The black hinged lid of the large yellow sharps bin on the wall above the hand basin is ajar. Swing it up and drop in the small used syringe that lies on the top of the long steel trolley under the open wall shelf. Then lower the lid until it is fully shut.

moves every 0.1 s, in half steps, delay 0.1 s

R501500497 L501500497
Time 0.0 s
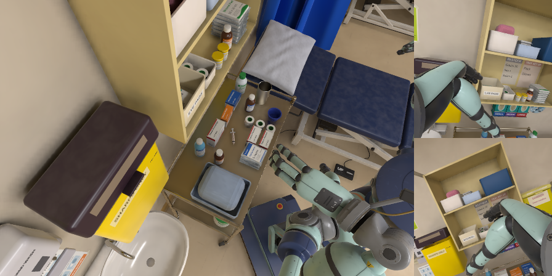C564 R646633367416538461447462576096t515488623i521606624m504606625r487607622e719701387 L555635301499561579593531478096t515512623i521394624m504394625r487393622e546680219

Lm500502500
Li498500500m500519499r500511501
R502498495 Li496500500m500544485r500542494
L502498495i495500500m502556462r502564467
Lm502542456r503552448
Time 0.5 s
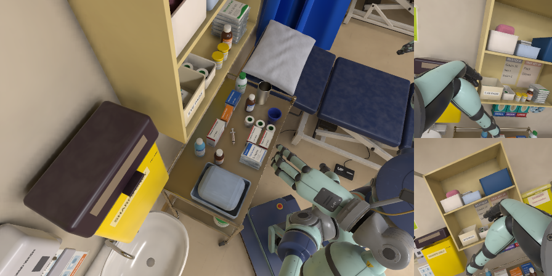C564 R646633367416538461447462576096t515488623i521606624m504606625r487607622e719701387 L555635301499561579593531478092t515512623i519394624m504415623r487408622e546680219

Li498500500m502519468r503525455
Lr501504475
Lm500501494
Lm500500495r500499496
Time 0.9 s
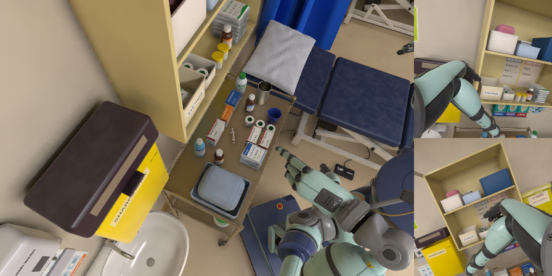C564 R646633367416538461447462576096t515488623i521606624m504606625r487607622e719701387 L555635301499561579593531478072t515512623i516395624m506457579r490460570e546680219

L490500498499496503500
L476504501498490505500
L452510507495478512500
L427520511492466520500
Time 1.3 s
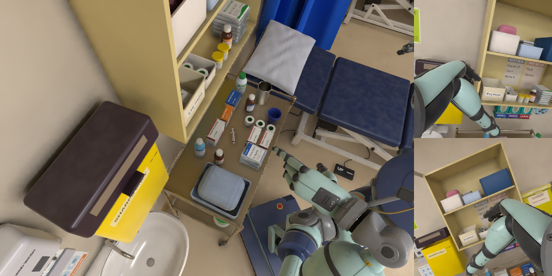C564 R646633367416538461447462576096t515488623i521606624m504606625r487607622e719701387 L552636302495562579593532481072t515512623i516395624m506456574r490459566e546681219

L409528511491460525500
L404534511490460528500
L403538508490462532500
L403540503489464535500
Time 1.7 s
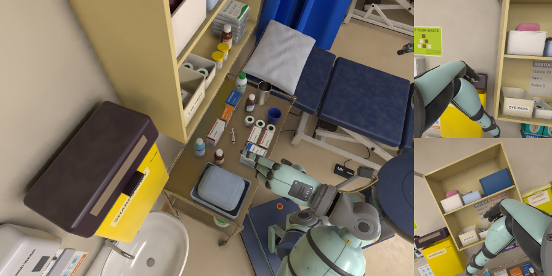C564 R646633367416538461447462576096t515488623i521606624m504606625r487607622e719701387 L533642304464563569588547503072t515512623i516394624m506457574r490459566e544683219

L402540499487466536500
L401542495487468536500
L401544491486470539500
L402546485485474541500
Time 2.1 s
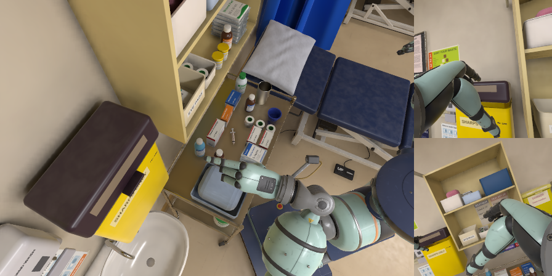C564 R646633367416538461447462576096t515488623i521606624m504606625r487607622e719701387 L511651305433555550570569517072t515512623i516394624m506457574r490459566e536691219

L413544480485478537500e439574522
L433540479489484531500
L446536478491488525500
L452538477489490526500e513528473
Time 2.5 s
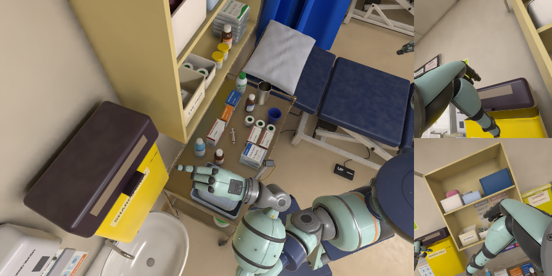C564 R646633367416538461447462576096t515488623i521606624m504606625r487607622e719701387 L493658302416540535549585518072t515512623i516394624m506457574r490459566e525709220

L455546474487492527500e540508455
L457554473487494527500e537510458
L456560471487496527500e529514469
L458572467487498527500e526524473
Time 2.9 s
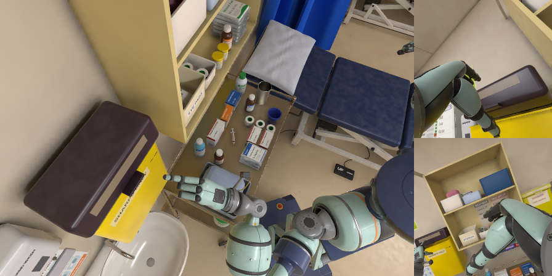C564 R647633367416538461447462576096t515488623i521606624m504606625r487607622e719701387 L481668297406523526526596512072t515512623i516394624m506457574r490459566e535716207

L462582466486500530500e524532476
L463578472489502526500e507528492
L458568484490504521500
L448546500493502513500
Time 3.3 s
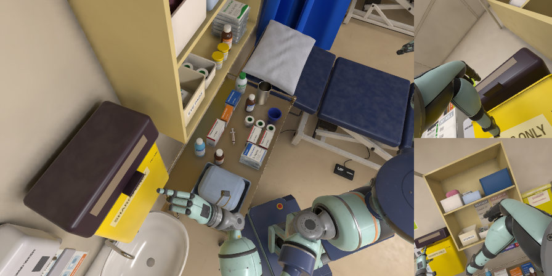C564 R646633367416538461447462576096t515488623i521606624m504606625r487607622e719701387 L474682292403507525508600504072t515512623i516394624m506457574r490459566e546723198

L439520518497500506500
L443506525
L456502520
L477498507500500500500
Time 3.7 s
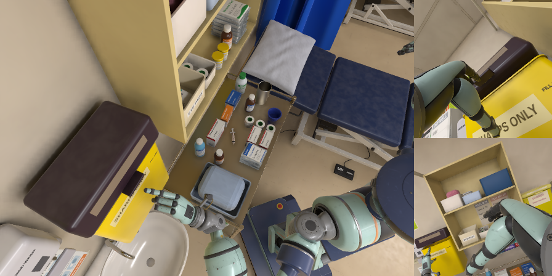C564 R646633367416538461447462576096t515488623i521606624m504606625r487607622e719701387 L461690295403500526500600500072t515512623i516394624m506457574r490459566e540726202

hold
hold
hold
hold
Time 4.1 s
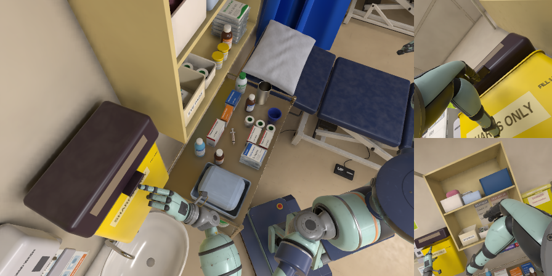C564 R646633367416538461447462576096t515488623i521606624m504606625r487607622e719701387 L458690296403500526500600500072t515512623i516394624m506457574r490459566e538726204

hold
hold
L499498494
hold
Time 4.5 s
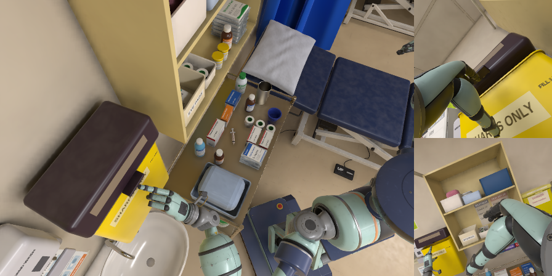C564 R646633367416538461447462576096t515488623i521606624m504606625r487607622e719701387 L458691296403500526500600500072t515512623i516394624m506457574r490459566e538726204

L501498493
hold
hold
L495488498
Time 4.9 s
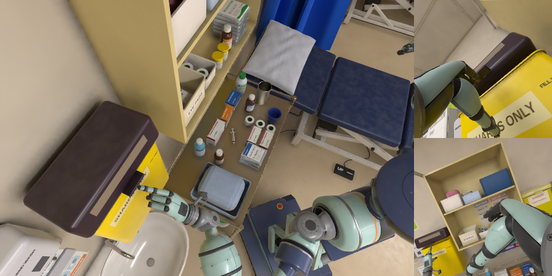C564 R646633366416538461447462576096t515488623i521606624m504606625r487607622e719701387 L458690296403500526500600500072t515512623i516394624m506457574r490459566e538726204

L488476499
L494462497499500498500
L505446493
L514428488498500496500
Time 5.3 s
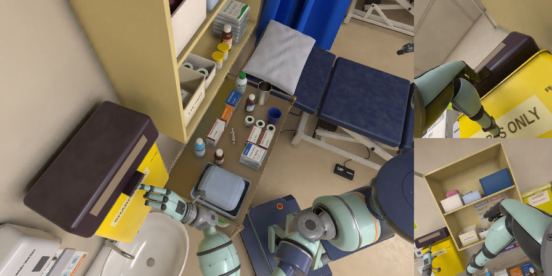C564 R646633367416538461447462576096t515488623i521606624m504606625r487607622e719701387 L456686296403501526501600500071t515512623i516396624m506457574r490459566e537725205

L517418489499500494500i500497499
L514412493499500494500i500496499
L507410496499502494500e469456536
L497410499i499495498e467454540
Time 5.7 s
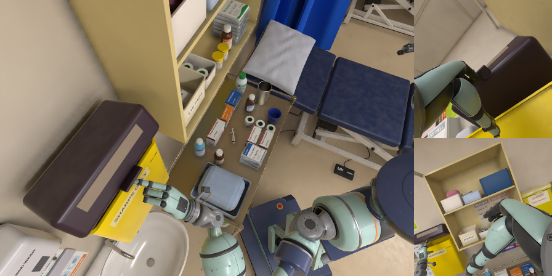C564 R646633367416538461447462576096t515488623i521606624m504606625r487607622e719701387 L459670295403505526505600499071t515512623i515397625m506457574r490459566e537720205

L492410502498500496500
L485412506499500494500i500494498
L480416508499500494500
L472418512498500496500e458448567
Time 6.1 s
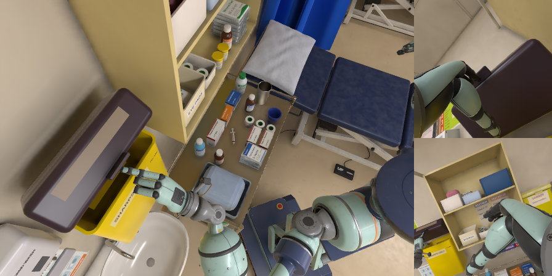C564 R646633367416538461447462576096t515488623i521606624m504606625r487607622e719701387 L457651296404510526509600498072t515512623i515395624m506457574r490459566e534710210

L469424514498500496500e465444568
L471440513e471450562
L480460508e477464550
L490478503500502500500i501499500e481478537
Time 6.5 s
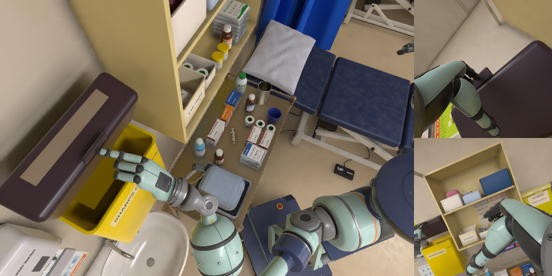C564 R646633367416538461447462576096t515488623i521606624m504606625r487607622e719701387 L450636299404514525513599496073t515512623i515392623m506457574r490459566e530700219

Li501500500
hold
Li500501500
Li499500500
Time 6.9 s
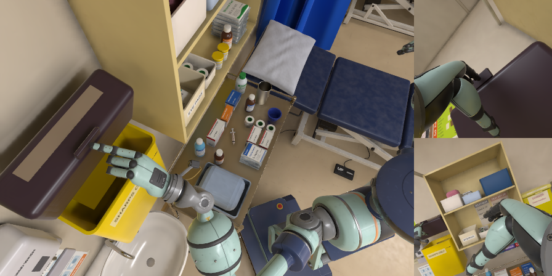C564 R646633367416538461447462576096t515488623i521606624m504606625r487607622e719701387 L449633300405514526514599496072t515512623i516394624m506457574r490459566e529698221

hold
L504498495
L505498493i500499500
hold
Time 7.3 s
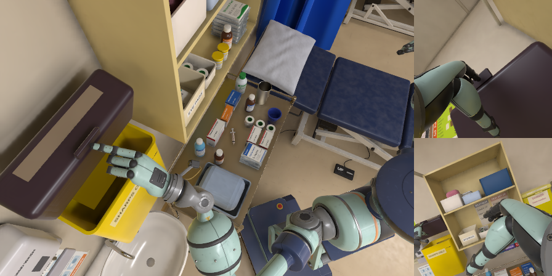C564 R646633367416538461447462576096t515488623i521606624m504606625r487607622e719701387 L449633300405514526513599496072t515512623i515394624m506457574r490459566e530698221

hold
hold
hold
L517504489
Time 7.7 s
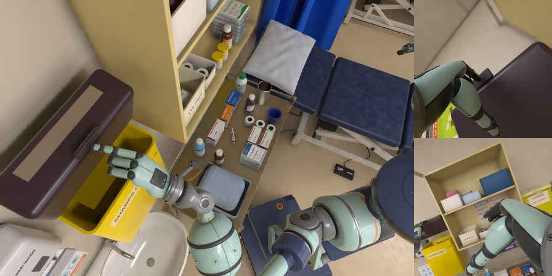C564 R646633367416538461447462576096t515488623i521606624m504606625r487607622e719701387 L449633300404514526513599496072t515512623i515394624m506457574r490459566e530698221

L534512483t500498501i500507502
L552530478503508496500t500495502i500510502
L558554481504518491500t500492501i500512501e509532473
L546576497507528487500t500490501i500511500e504546473
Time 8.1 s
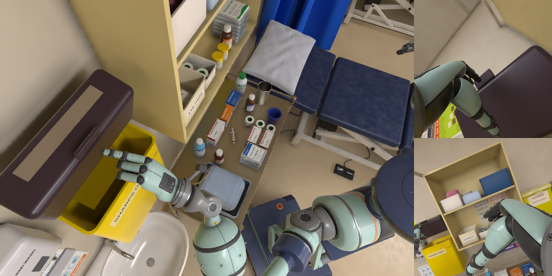C564 R646633367416538461447462576096t515488623i521606624m504606625r487607622e719701387 L455637298405515528514599497067t515511624i515400625m506457574r490459566e532701216

L527592518508536485500t500490500i500511500e491554487
L517600532507536483500t500489500i500511500e484554495
L515600537507534483500t500489500i500511500e480552501
L518594538506530486500t500489500i500511500e479546507
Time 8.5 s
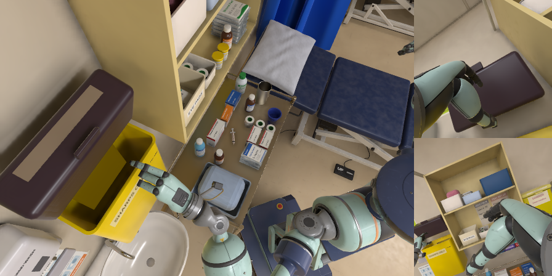C564 R646633366416538461447461576096t515488623i521606624m504606625r487607622e719701387 L463656302416521551523597498047t515498625i515415625m506457574r490459566e536714208

L522594538506526486500t500489500i500511500
L525594539505524484500t500490500i500511500
L523592540505522484500t500491500i500505500
L522594543503520485500t500491500i500505500
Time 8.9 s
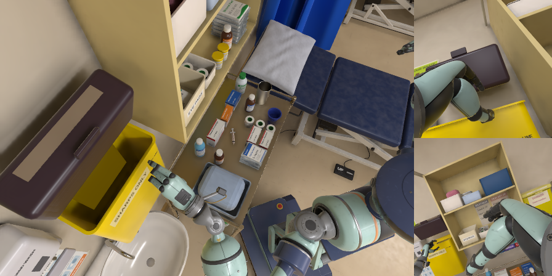C564 R646633367416538461447462576096t515488623i521606624m504606625r487607622e719701387 L468676312431526567533594497027t515485625i515428626m506457574r490459566e536725205

L522594547503518485500t500501500i500502500
L525594548503516485500t500493499i501512498m500500499r500500499
L527590547503514485500t500499500i500502500m500500501r500501500
L529588548502514483500t500495500m500500501
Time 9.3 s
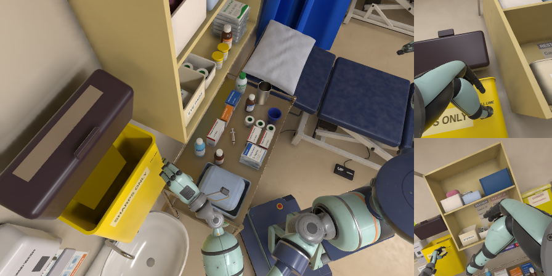C564 R646633367416538461447462576096t515488623i521606624m504606625r487607622e719701387 L473697322444531577543590495019t515479625i516434625m506457574r490459566e534735206

L529586548501514484500t500495499i500502499m500500501
L530586550501512484500t500497500i500498500
L531584551502510481500r500499500
L533582555499510480500i499496501
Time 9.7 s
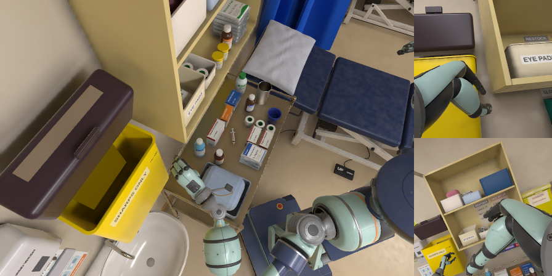C564 R646633367416538461447462576096t515488623i521606624m504606625r487607622e719701387 L480717334455536582552585492011t515473624i516437625m506457575r490460566e530741210

L536582556498508479500
L537580555497506477500
L541578558496506475500
L545574560493506474500
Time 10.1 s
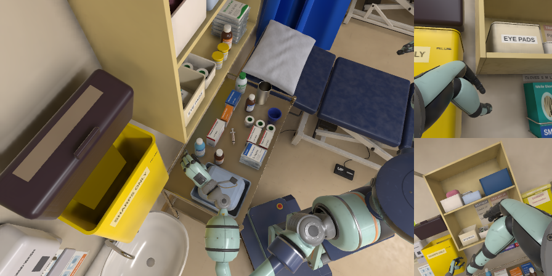C564 R646633367416538461447462576096t515488623i521606624m504606625r487607622e719701387 L488735346466542584564576488014t515473624i515433626m506457575r490459566e524742217

L546570562492504472500
L548568563491502469500
L554566565488500468500
L555560564484498465500
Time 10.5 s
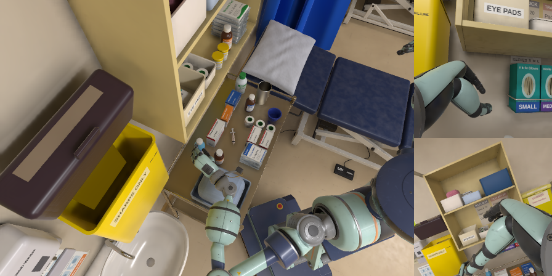C564 R646633367416538461447462576096t515488623i521606624m504606625r487607622e719701387 L498751360479552583578560482014t515473624i515433626m506457575r490459566e514739231

L558558564483498464500
L561554565481496463500
L564552566479494464500
L564554566477492465500
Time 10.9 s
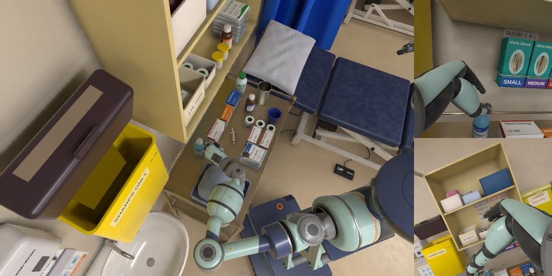C564 R646633367416538461447462576096t515488623i521606624m504606625r487607622e719701387 L511765374493566575591535478014t515473624i515433626m506457575r490459566e506733254

L563556564477492465500e499472647
L563556564476490467500e508476647
L562556563475488470500e521484645
L561556561479490473500
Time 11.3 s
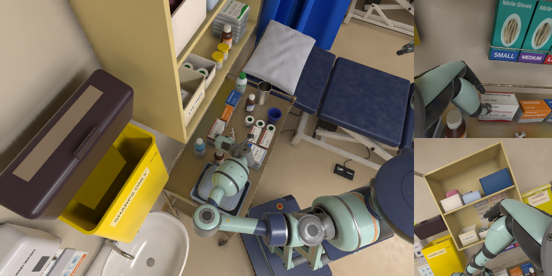C564 R646634367416538461447462576096t515488623i521606624m504606625r487607622e719701387 L525778389507578563598507481014t515473624i515433626m506457575r490459566e504729281

L554562553481490476500
L542540541485492481500
L526528525489494488500
L512512510
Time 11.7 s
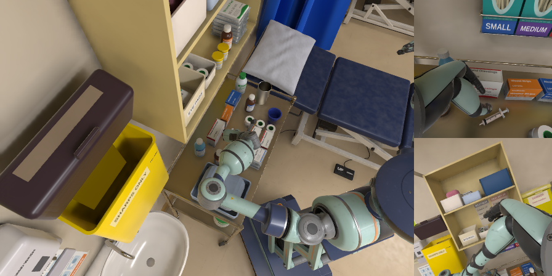C564 R646633367416538461447462576096t515488623i521606624m504606625r487607622e718701387 L537790400517584552598487489014t515473624i515433626m506457575r490459566e509728302

L504502500
hold
hold
hold
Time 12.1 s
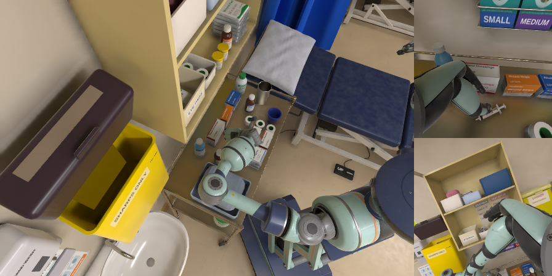C564 R646633366416538461447462576096t515488623i521606624m504606625r487607622e718701387 L538791402518584551598484490014t515473624i515433626m506457575r490459566e511729305

hold
L499500498
L499498498
hold
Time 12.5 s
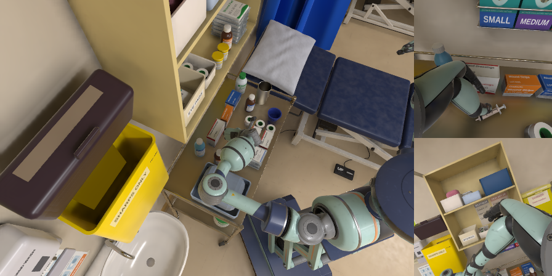C564 R646633367416538461447462576096t515488623i521606624m504606625r487607622e718701387 L538792402518584551598485490014t515473624i515433626m506457575r490459566e510729305

hold
L505514502
L508534507
L510550511
L510560511500502500500e519526542
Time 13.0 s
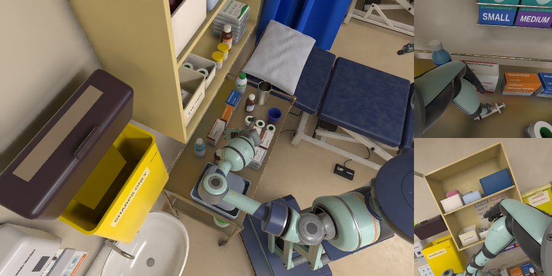C564 R646633366416538461447462576096t515488623i521606624m504606625r487607622e718701387 L539795403518584551598484490014t515473624i515433626m506457575r490459566e511730307

L509564509
L506560508
L505554506
L506542503
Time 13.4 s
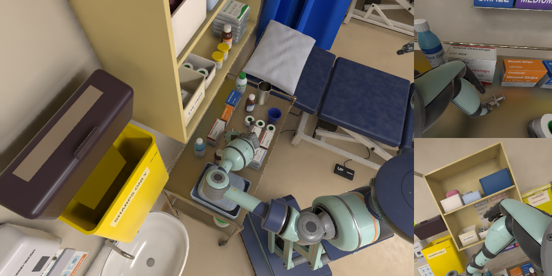C564 R646633367416538461447462576096t515488623i521606624m504606625r487607622e718701387 L540808406519584550598484490014t515473624i515433626m506457575r490459566e513736312

L504532503
L503522501
L502512499
hold
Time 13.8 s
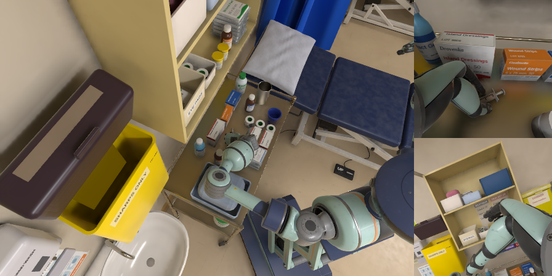C564 R646633367416538461447462576096t515488623i521606624m504606625r487607622e718701387 L541815407519584551598485490013t515473624i515434625m506457575r490459566e515740314

Lt500496500i500502500
Lt500494500i500504500
hold
Lt500495500i500503501
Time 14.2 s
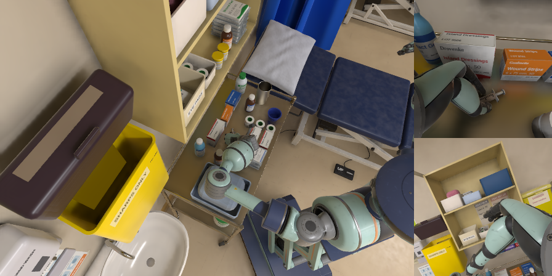C564 R646633366416538461447461576096t515488623i521606624m504606625r487607622e718701387 L541816407518584551598485490009t515470625i516436625m506457575r490459566e515740314

Lt500495500i500503501
Lt500497499i500501500
Lt500491497i500507497m500500498r500500498
Lt501486494i502514494m500500497r500500497
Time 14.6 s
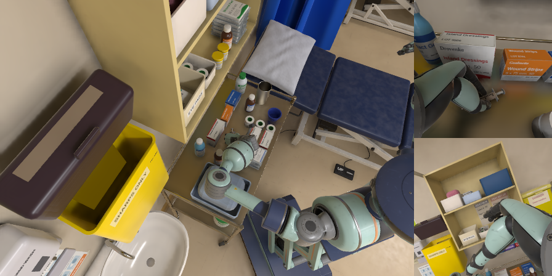C564 R646633366416538461447461576096t515488623i521606624m504606625r487607622e718701387 L541815407518584551598485490004t515467625i516439626m506457575r490459566e515740314

Lt501484494i502515494m500500497
Lt501484495m500500497r500500497
L504504495m500500497r500500497
Lm500500497
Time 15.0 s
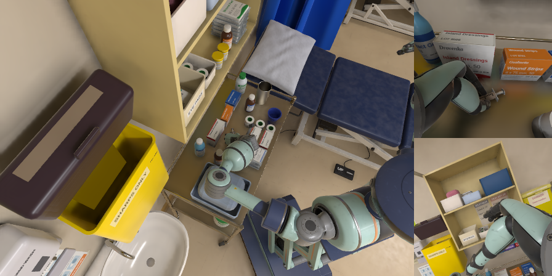C564 R646633367416538461447462576096t515488623i521606624m504606625r487607622e718701387 L541816408518584551598485490002t516466624i516440624m506456571r490459563e515741314

Lm500500497r500500497
L502498495e512500519
L501486493m500500497r500499497e506490512
L500472491
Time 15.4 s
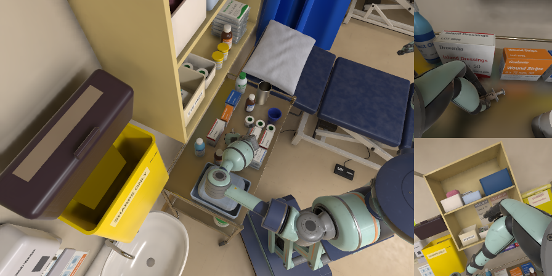C564 R646633367416538461447462576096t515488623i521606624m504606625r487607622e719701387 L541816407519584551598485490002t515466624i516440624m506456568r490459559e515740314

L499462489t501490497i501510497m500500497r500499498
L497444486t501494499i500505499m500500497r499499498
L496430479t501494498m500499498
L496430479i501506498e494472492
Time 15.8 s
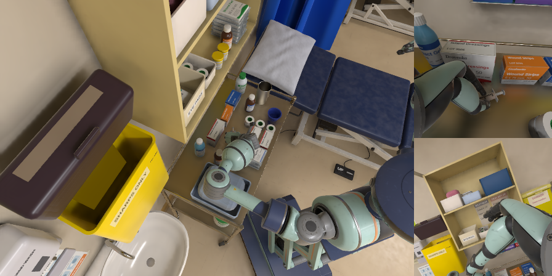C564 R646633367416538461447462576096t515488623i521606624m504606625r487607622e719701387 L541808406519584551598484489003t515466624i516439625m506456565r490458557e513736312

L498446483t501493498i501508498e498478496
L499466489t501495499i501507498e503486505
L499486494
hold
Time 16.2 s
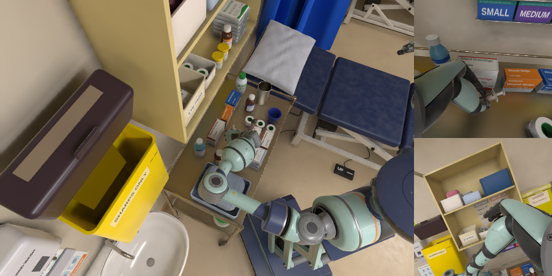C564 R646633367416538461447462576096t515488623i521606624m504606625r487607622e719701387 L540797403519584551598484489004t515466624i515439625m506455563r489458556e511731307

Lt501493498i501507498
hold
L498492492
L494480483
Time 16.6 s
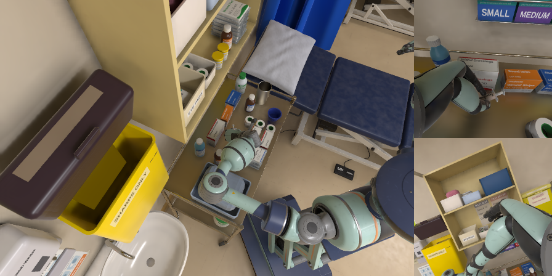C564 R646633367416538461447462576096t515488623i521606624m504606625r487607622e719701387 L540796403519584550598484489004t515466624i516439625m506455563r489458556e511730307

L482458469499502503500
L469436453497506504500
L461422442496506505500
L458416436497506506500t500492498i501509497e486470438
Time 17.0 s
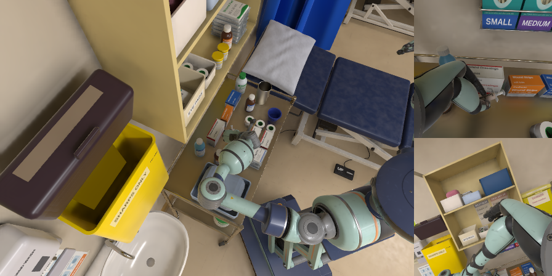C564 R646633367416538461447462576096t515488623i521606624m504606625r487607622e719701387 L536788397518585549598486488004t515466624i516439625m506455563r489458556e508728299

L459416433497506506500
L459418433497506508500t501491498i502510497
L457416434497508508500t502489496i502512496m500500499r500499500
L456418433497508508500t502487496i502513496
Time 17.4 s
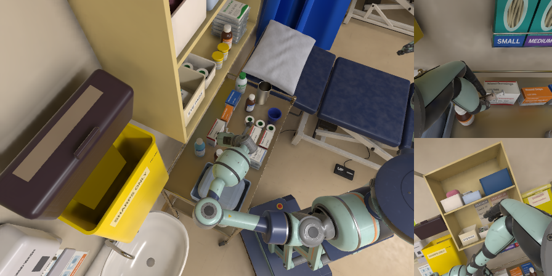C564 R646633367416538461447462576096t515488623i521606624m504606625r487607622e718701386 L526771384516587547598491484003t515466624i516440625m506455563r489458556e505723281

L457420430498506510500t502486495i502515495
L457420430499506512500t502484495i503516494
L459422429499506512500
L458422427499506512500t501487496i502514495
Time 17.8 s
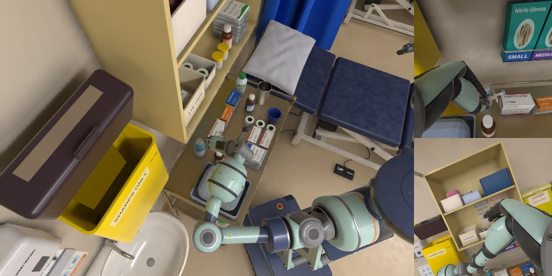C564 R646633367416538461447462576096t515488623i521606624m504606625r487607622e718701386 L518756371513588546598497479003t515465624i516440625m506455563r489457556e505725263

L458422427500508513500t502485495i502515494
L459424429501508515500i502516494
L457424425500506518500t502487496i502514495
L460426426500506518500t502489497i502512496
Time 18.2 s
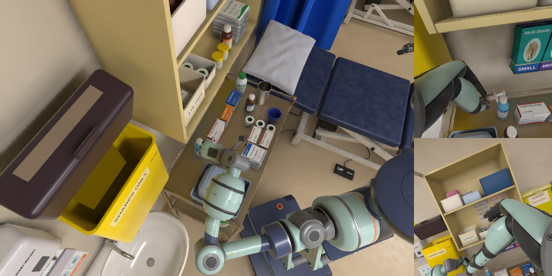C564 R646633367416538461447462576096t515488623i521606624m504606625r487607622e718701387 L507737354506589545596508473003t515465624i516440625m506455563r489457556e507730249

L460424426501508520500t502490497i502510497
L459424425500508522500t501492497i501508497
L460426424500508522500t501493498i501507498
L460428424501508524500m500500501
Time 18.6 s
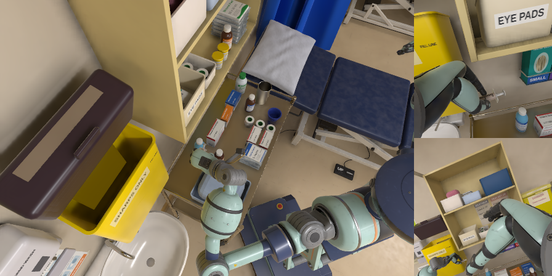C564 R646633367416538461447462576096t515488623i521606624m504606625r487607622e718701387 L498721339495589546592522468003t515466624i516440625m506455563r489457556e509735241

L460428424501508529500
L460428424500508531500i501508497
L459426425500510531500e501504502
L460426426500510534500t501491498i501510497e498504505
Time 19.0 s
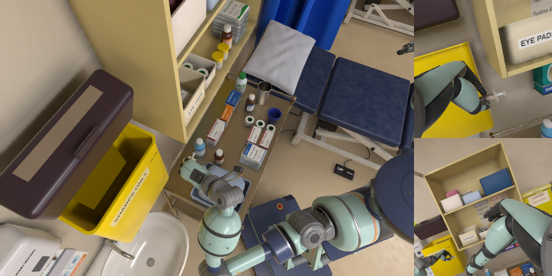C564 R646633367416538461447462576096t515488623i521606624m504606625r487607622e718701387 L488706323480586547584540463003t515466624i516440625m506455563r489457556e512739236

L458426427500510538500t502489497i502511497m500499500
L454430429501510540500t502487496i502513496
L452428433501510540500t502486495i503515494
L448426435499510541500t502484495i503516494
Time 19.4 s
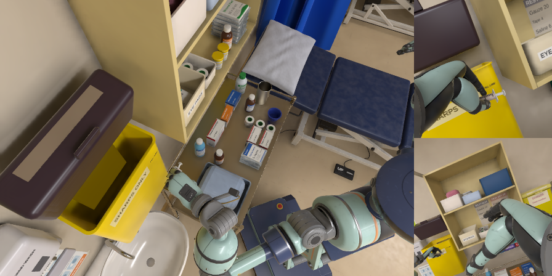C564 R646633367416538461447462576096t515488623i521606624m504606625r487607622e719701387 L479692310464579549570558457003t515466624i516440625m507455563r489457556e513742235

L444426439497510542500m500500499
L438428446498508539500
L434434455498508535500i501516494
L433448471498506526500
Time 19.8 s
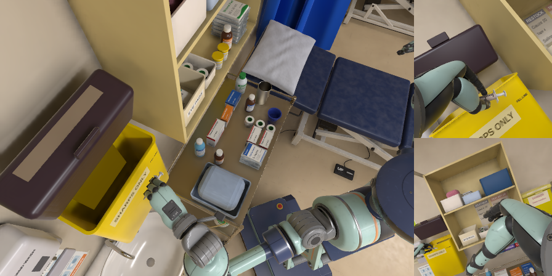C564 R646633367416538461447462576096t515488623i521606624m504606625r487607622e719701387 L465674296445565552543576451003t515465624i518440625m507455563r489457556e512739236

L435468493498504517500
L437486513498502510500
L442502528500500504500
L446508535
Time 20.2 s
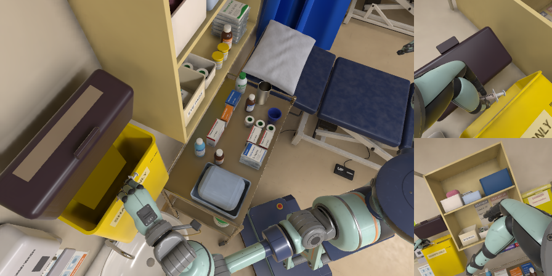C564 R646633367416538461447462576096t515488623i521606624m504606625r487607622e719701387 L451666295439558554530580448003t515465624i516440625m507455562r489457556e510734239

L451508532
L461506525t502489497i501511496
L476504515t501495498i501506498
L491500505t500499500i501500500
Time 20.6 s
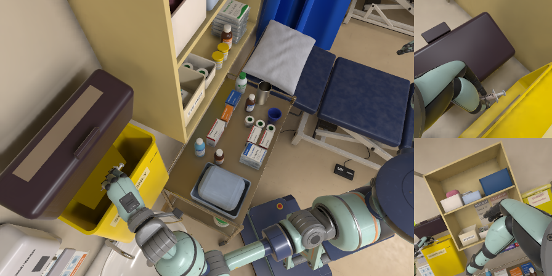C564 R646633367416538461447462576096t515488623i521606624m504606625r487607622e719701387 L440668302438558554530580448003t515466624i516440625m507455562r489457556e509732241

L498498496t500501500i501500500
Li500499500
hold
Lt500501500i499499500
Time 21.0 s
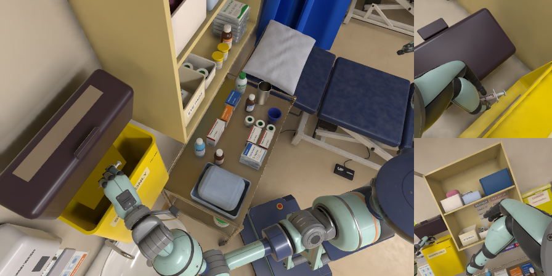C564 R646633367416538461447462576096t515488623i521606624m504606625r487607622e719701387 L438669303438557554530580449006t515468625i517439625m507455562r489457556e509731242

Lt500505500i499495500m500500501
Lt500510500i499491500m500500502r500502504
Li499491500m500502507r500501505
Li500495500m500503508r500501505
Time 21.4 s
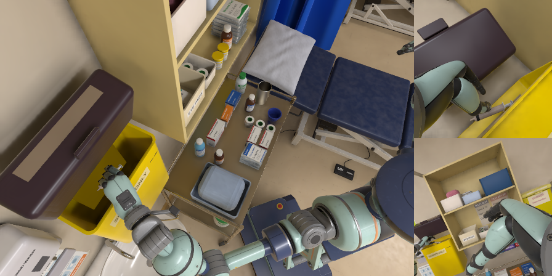C564 R646633367416538461447462576096t515488623i521606624m504606625r487607622e719701387 L438669303438557554530580449013t515472625i515434625m507455563r489457557e509731241

Lm500501508r501501505
Lm500500505r501501505
Lm500499503r500501504
hold
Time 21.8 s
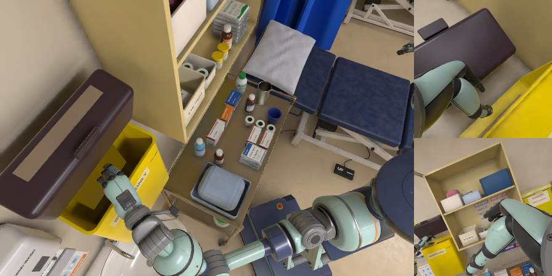C564 R646633367416538461447462576096t515488623i521606624m504606625r487607622e719701387 L438669303438557554530580449020t515477625i515429625m507457572r490459564e509731241

Lm500500501
hold
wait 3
L503496496
hold
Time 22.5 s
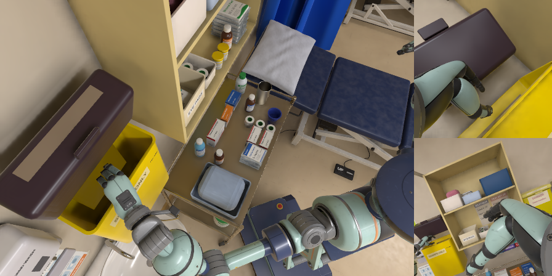C564 R646633367416538461447462576096t515488623i521606624m504606625r487607622e719701387 L438669303438557554530580449020t515478625i515429625m507457574r490459566e509731241

hold
hold
L514496488t500503500i499497500
L529490478t500507500i499493500
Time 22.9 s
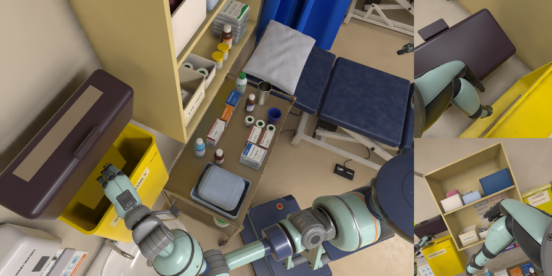C564 R646633367416538461447462576096t515488623i521606624m504606625r487607622e719701387 L439669303438557554530580449020t515478625i515429625m507457574r490459566e509731242

L550480463503498501500t500508500i500492500
L565468455503494501500i500495500
L555438467505484502500
L532410488511474503500
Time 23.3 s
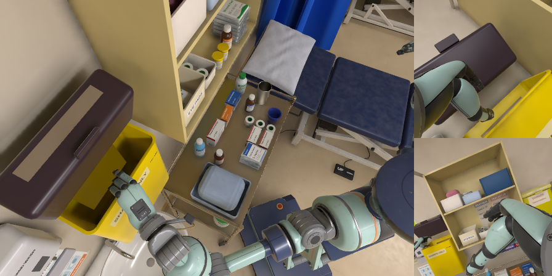C564 R646633367416538461447462576096t515488623i521606624m504606625r487607622e719701387 L448665296436556553530581450031t515485625i515421625m507457574r490459566e510733240

L518396504513470504500
L512394510513468504500e493422556
L509392509513466504500
L512390501513464504500
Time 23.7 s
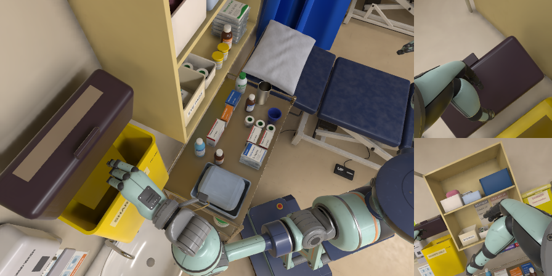C564 R646633367416538461447462576096t515488623i521606624m504606625r487607622e719701387 L452642296424550542538586467032t515486625i515421625m507457574r490459566e508720248

L514390506513466504500
L508398507514468506500
L481428519510474506500
L455462530506482503500
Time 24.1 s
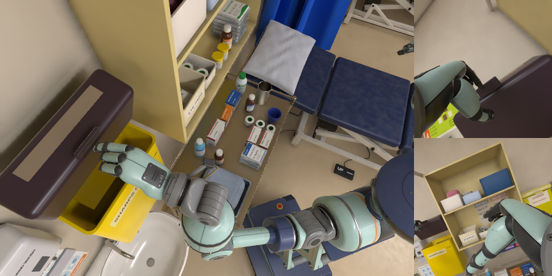C564 R646633366416538461447461576096t515488623i521606624m504606625r487607622e719701387 L454620297414543528541590485032t515486625i515421625m507457574r490459566e510702259

L448490527
L461504516501496502500
L479504502
L495500496
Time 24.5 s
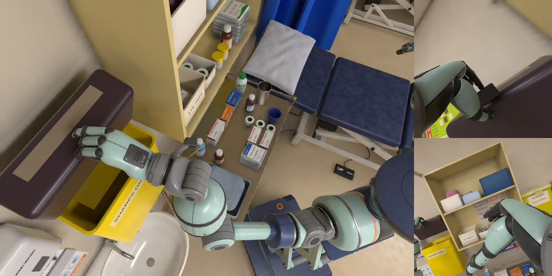C564 R646633367416538461447462576096t515488623i521606624m504606625r487607622e719701387 L444618303413543523541591489032t515486625i515421625m507457574r490459566e512697265

hold
hold
hold
hold
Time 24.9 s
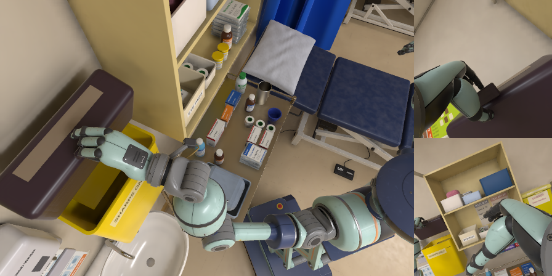C564 R646633367416538461447462576096t515488623i521606624m504606625r487607622e719701387 L444618302412542523541591489032t515486625i515421625m507457574r490459566e512697265

hold
L501500497
L503500496
hold
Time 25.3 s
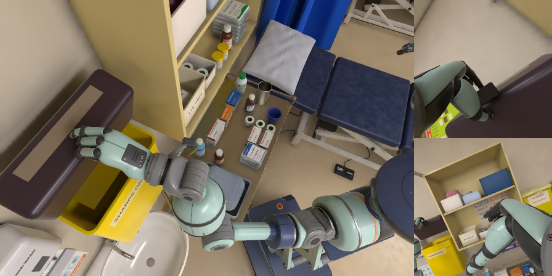C564 R646633367416538461447462576096t515488623i521606624m504606625r487607622e719701387 L444618303412542523541591489032t515486625i515421625m507457574r490459566e512697265

hold
hold
L506512495
L515528490
L527546482499500498500
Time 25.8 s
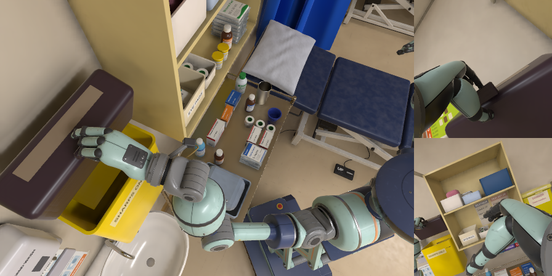C564 R646633367416538461447462576096t515488623i521606624m504606625r487607622e719701387 L444619303412542523541591489032t515486625i515421625m507457574r490459566e511699264

L537558476
L541564474500500496500
L540566477
L537568481500502496500
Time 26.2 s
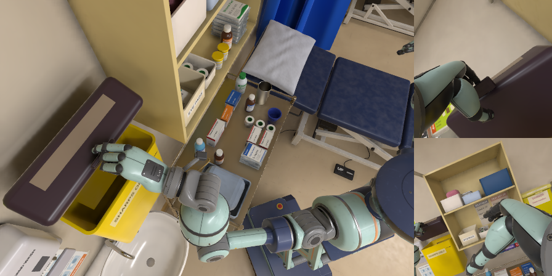C564 R646633367416538461447462576096t515488623i521606624m504606625r487607622e719701387 L451631299413543523542590489032t515486625i515421625m507457574r490459566e508710257

L534572483
L526572484497500495500
L519576485497500495500
L515578490500502496500
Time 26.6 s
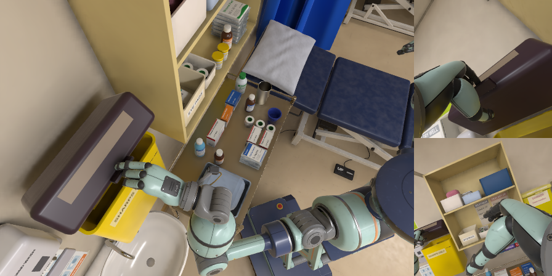C564 R646633367416538461447462576096t515488623i521606624m504606625r487607622e719701387 L458647296414545523543589488032t515486625i515420625m507457574r490459566e508723248

L508580494500500496500
Re493514508 L501578497500500496500e510546472
L496576500500502496500
L492564502500502496500
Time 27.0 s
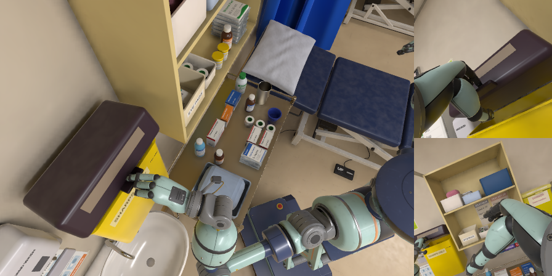C564 R646633367416538461447462576096t515488623i521606624m504606625r487607622e719701387 L460664295415547522546588488032t515486625i515420625m507457574r490459566e510735239

L490554503498500496500
L491540500499500498500i501502500
L493532499499500498500
L496528500
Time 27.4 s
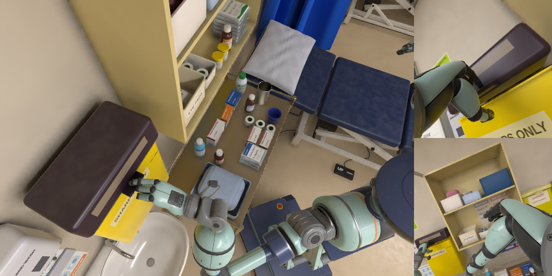C564 R646633367416538461447462576096t515488623i521606624m504606625r487607622e719701387 L458676296416549523547587487033t515486625i515420625m507457574r490459566e514743233

L497524499
L499520498i500502500
L500518496
L498514496i500506500
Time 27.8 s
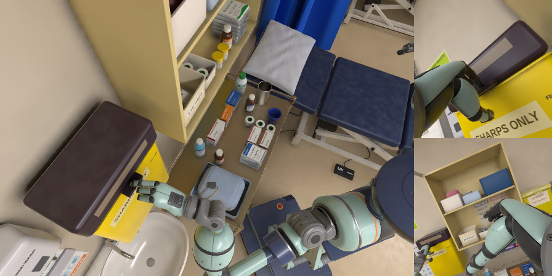C564 R646633367416538461447462576096t515488623i521606624m504606625r487607622e719701387 L457681297416549523547587487034t515486625i515417625m507457574r490459566e516746230

Li500509500
Li500512500
Li500513500
Li501515500
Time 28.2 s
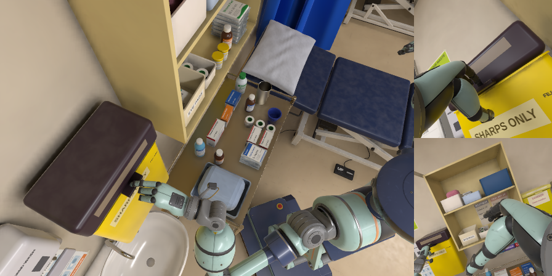C564 R647633367416538461447462576096t515488623i521606624m504606625r487607622e719701387 L458682297415548523547588487036t515486625i514413625m507457574r490459566e516747230

Li501516500
Li502517500
Li502518499
Li502519499
Li502520498
Li502521498
Li502522498
Li502523497
Li502524497
Li502525497
Li502525496
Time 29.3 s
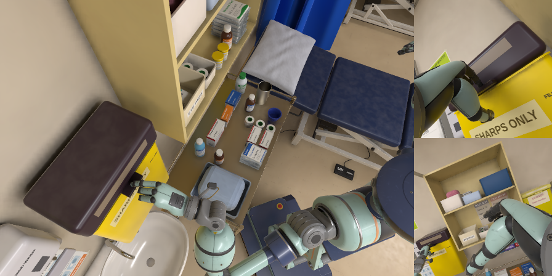C564 R647633367416538461447462576096t515488623i521606624m504606625r487607622e719701387 L457682297415548523546588488035t515486625i515416625m507457574r490459566e516747230

Li502526496
Li502527496
hold
L499506494t500505500i502522497
L508494489t500509500i503518499
L526482480t500512500i502513500
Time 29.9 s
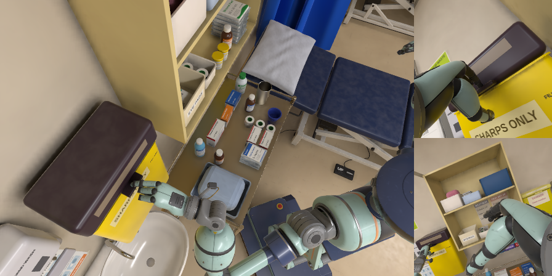C564 R646633367416538461447462576096t515488623i521606624m504606625r487607622e719701387 L458681297415548523547588487036t515488625i514417625m507457574r490459566e516747230

L557474466t500512499i502506501e486484521
L584474454t501512500i501498502
L596482450t500511499i499477501
L588494457t500511499i499474499
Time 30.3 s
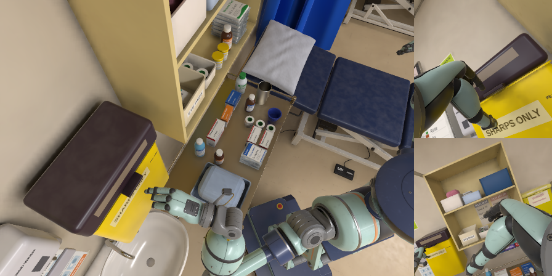C564 R646633367416538461447462576096t515488623i521606624m504606625r487607622e719701387 L470677290416549523547587487049t515503625i516422627m507457574r490459566e515746231

L563500465i499477496
L537500476
L516498487i500494498
hold
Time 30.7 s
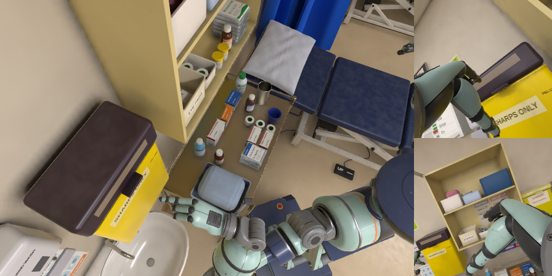C564 R646633367416538461447462576096t515488623i521606624m504606625r487607622e718701387 L482677284416549523547587487070t515512623i515398625m507457574r490459566e515746231

L501498497499500498500
hold
hold
hold
hold
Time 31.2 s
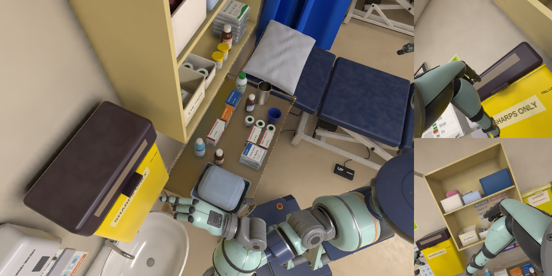C564 R646633367416538461447462576096t515488623i521606624m504606625r487607622e718701387 L482677284416550522548587487071t515512623i515397625m507457574r490459566e515746231

L503496496
L504496495
hold
hold
hold
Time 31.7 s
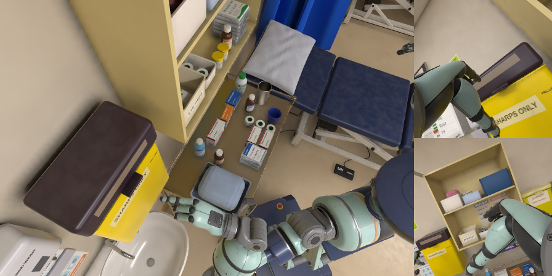C564 R646633367416538461447462576096t515488623i521606624m504606625r487607622e718701387 L483677284416550522548587487071t515512623i515397625m507457574r490459566e515745232

hold
hold
hold
hold
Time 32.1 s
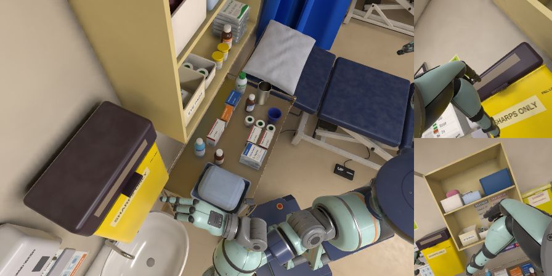C564 R646633367416538461447462576096t515488623i521606624m504606625r487607622e718701387 L483677284416550522548587487071t515512623i515397625m507457574r490459566e515745232

hold
hold
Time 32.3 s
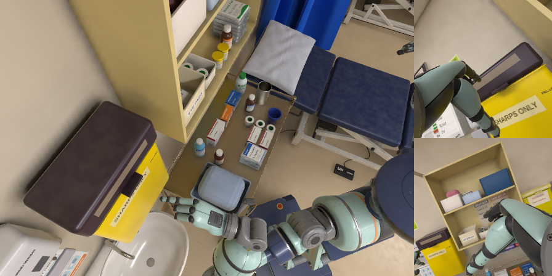C564 R646633367416538461447462576096t515488623i521606624m504606625r487607622e718701387 L483677284416550522548587487071t515512623i515397625m507457574r490459566e515745232

hold
hold
hold
hold
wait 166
done
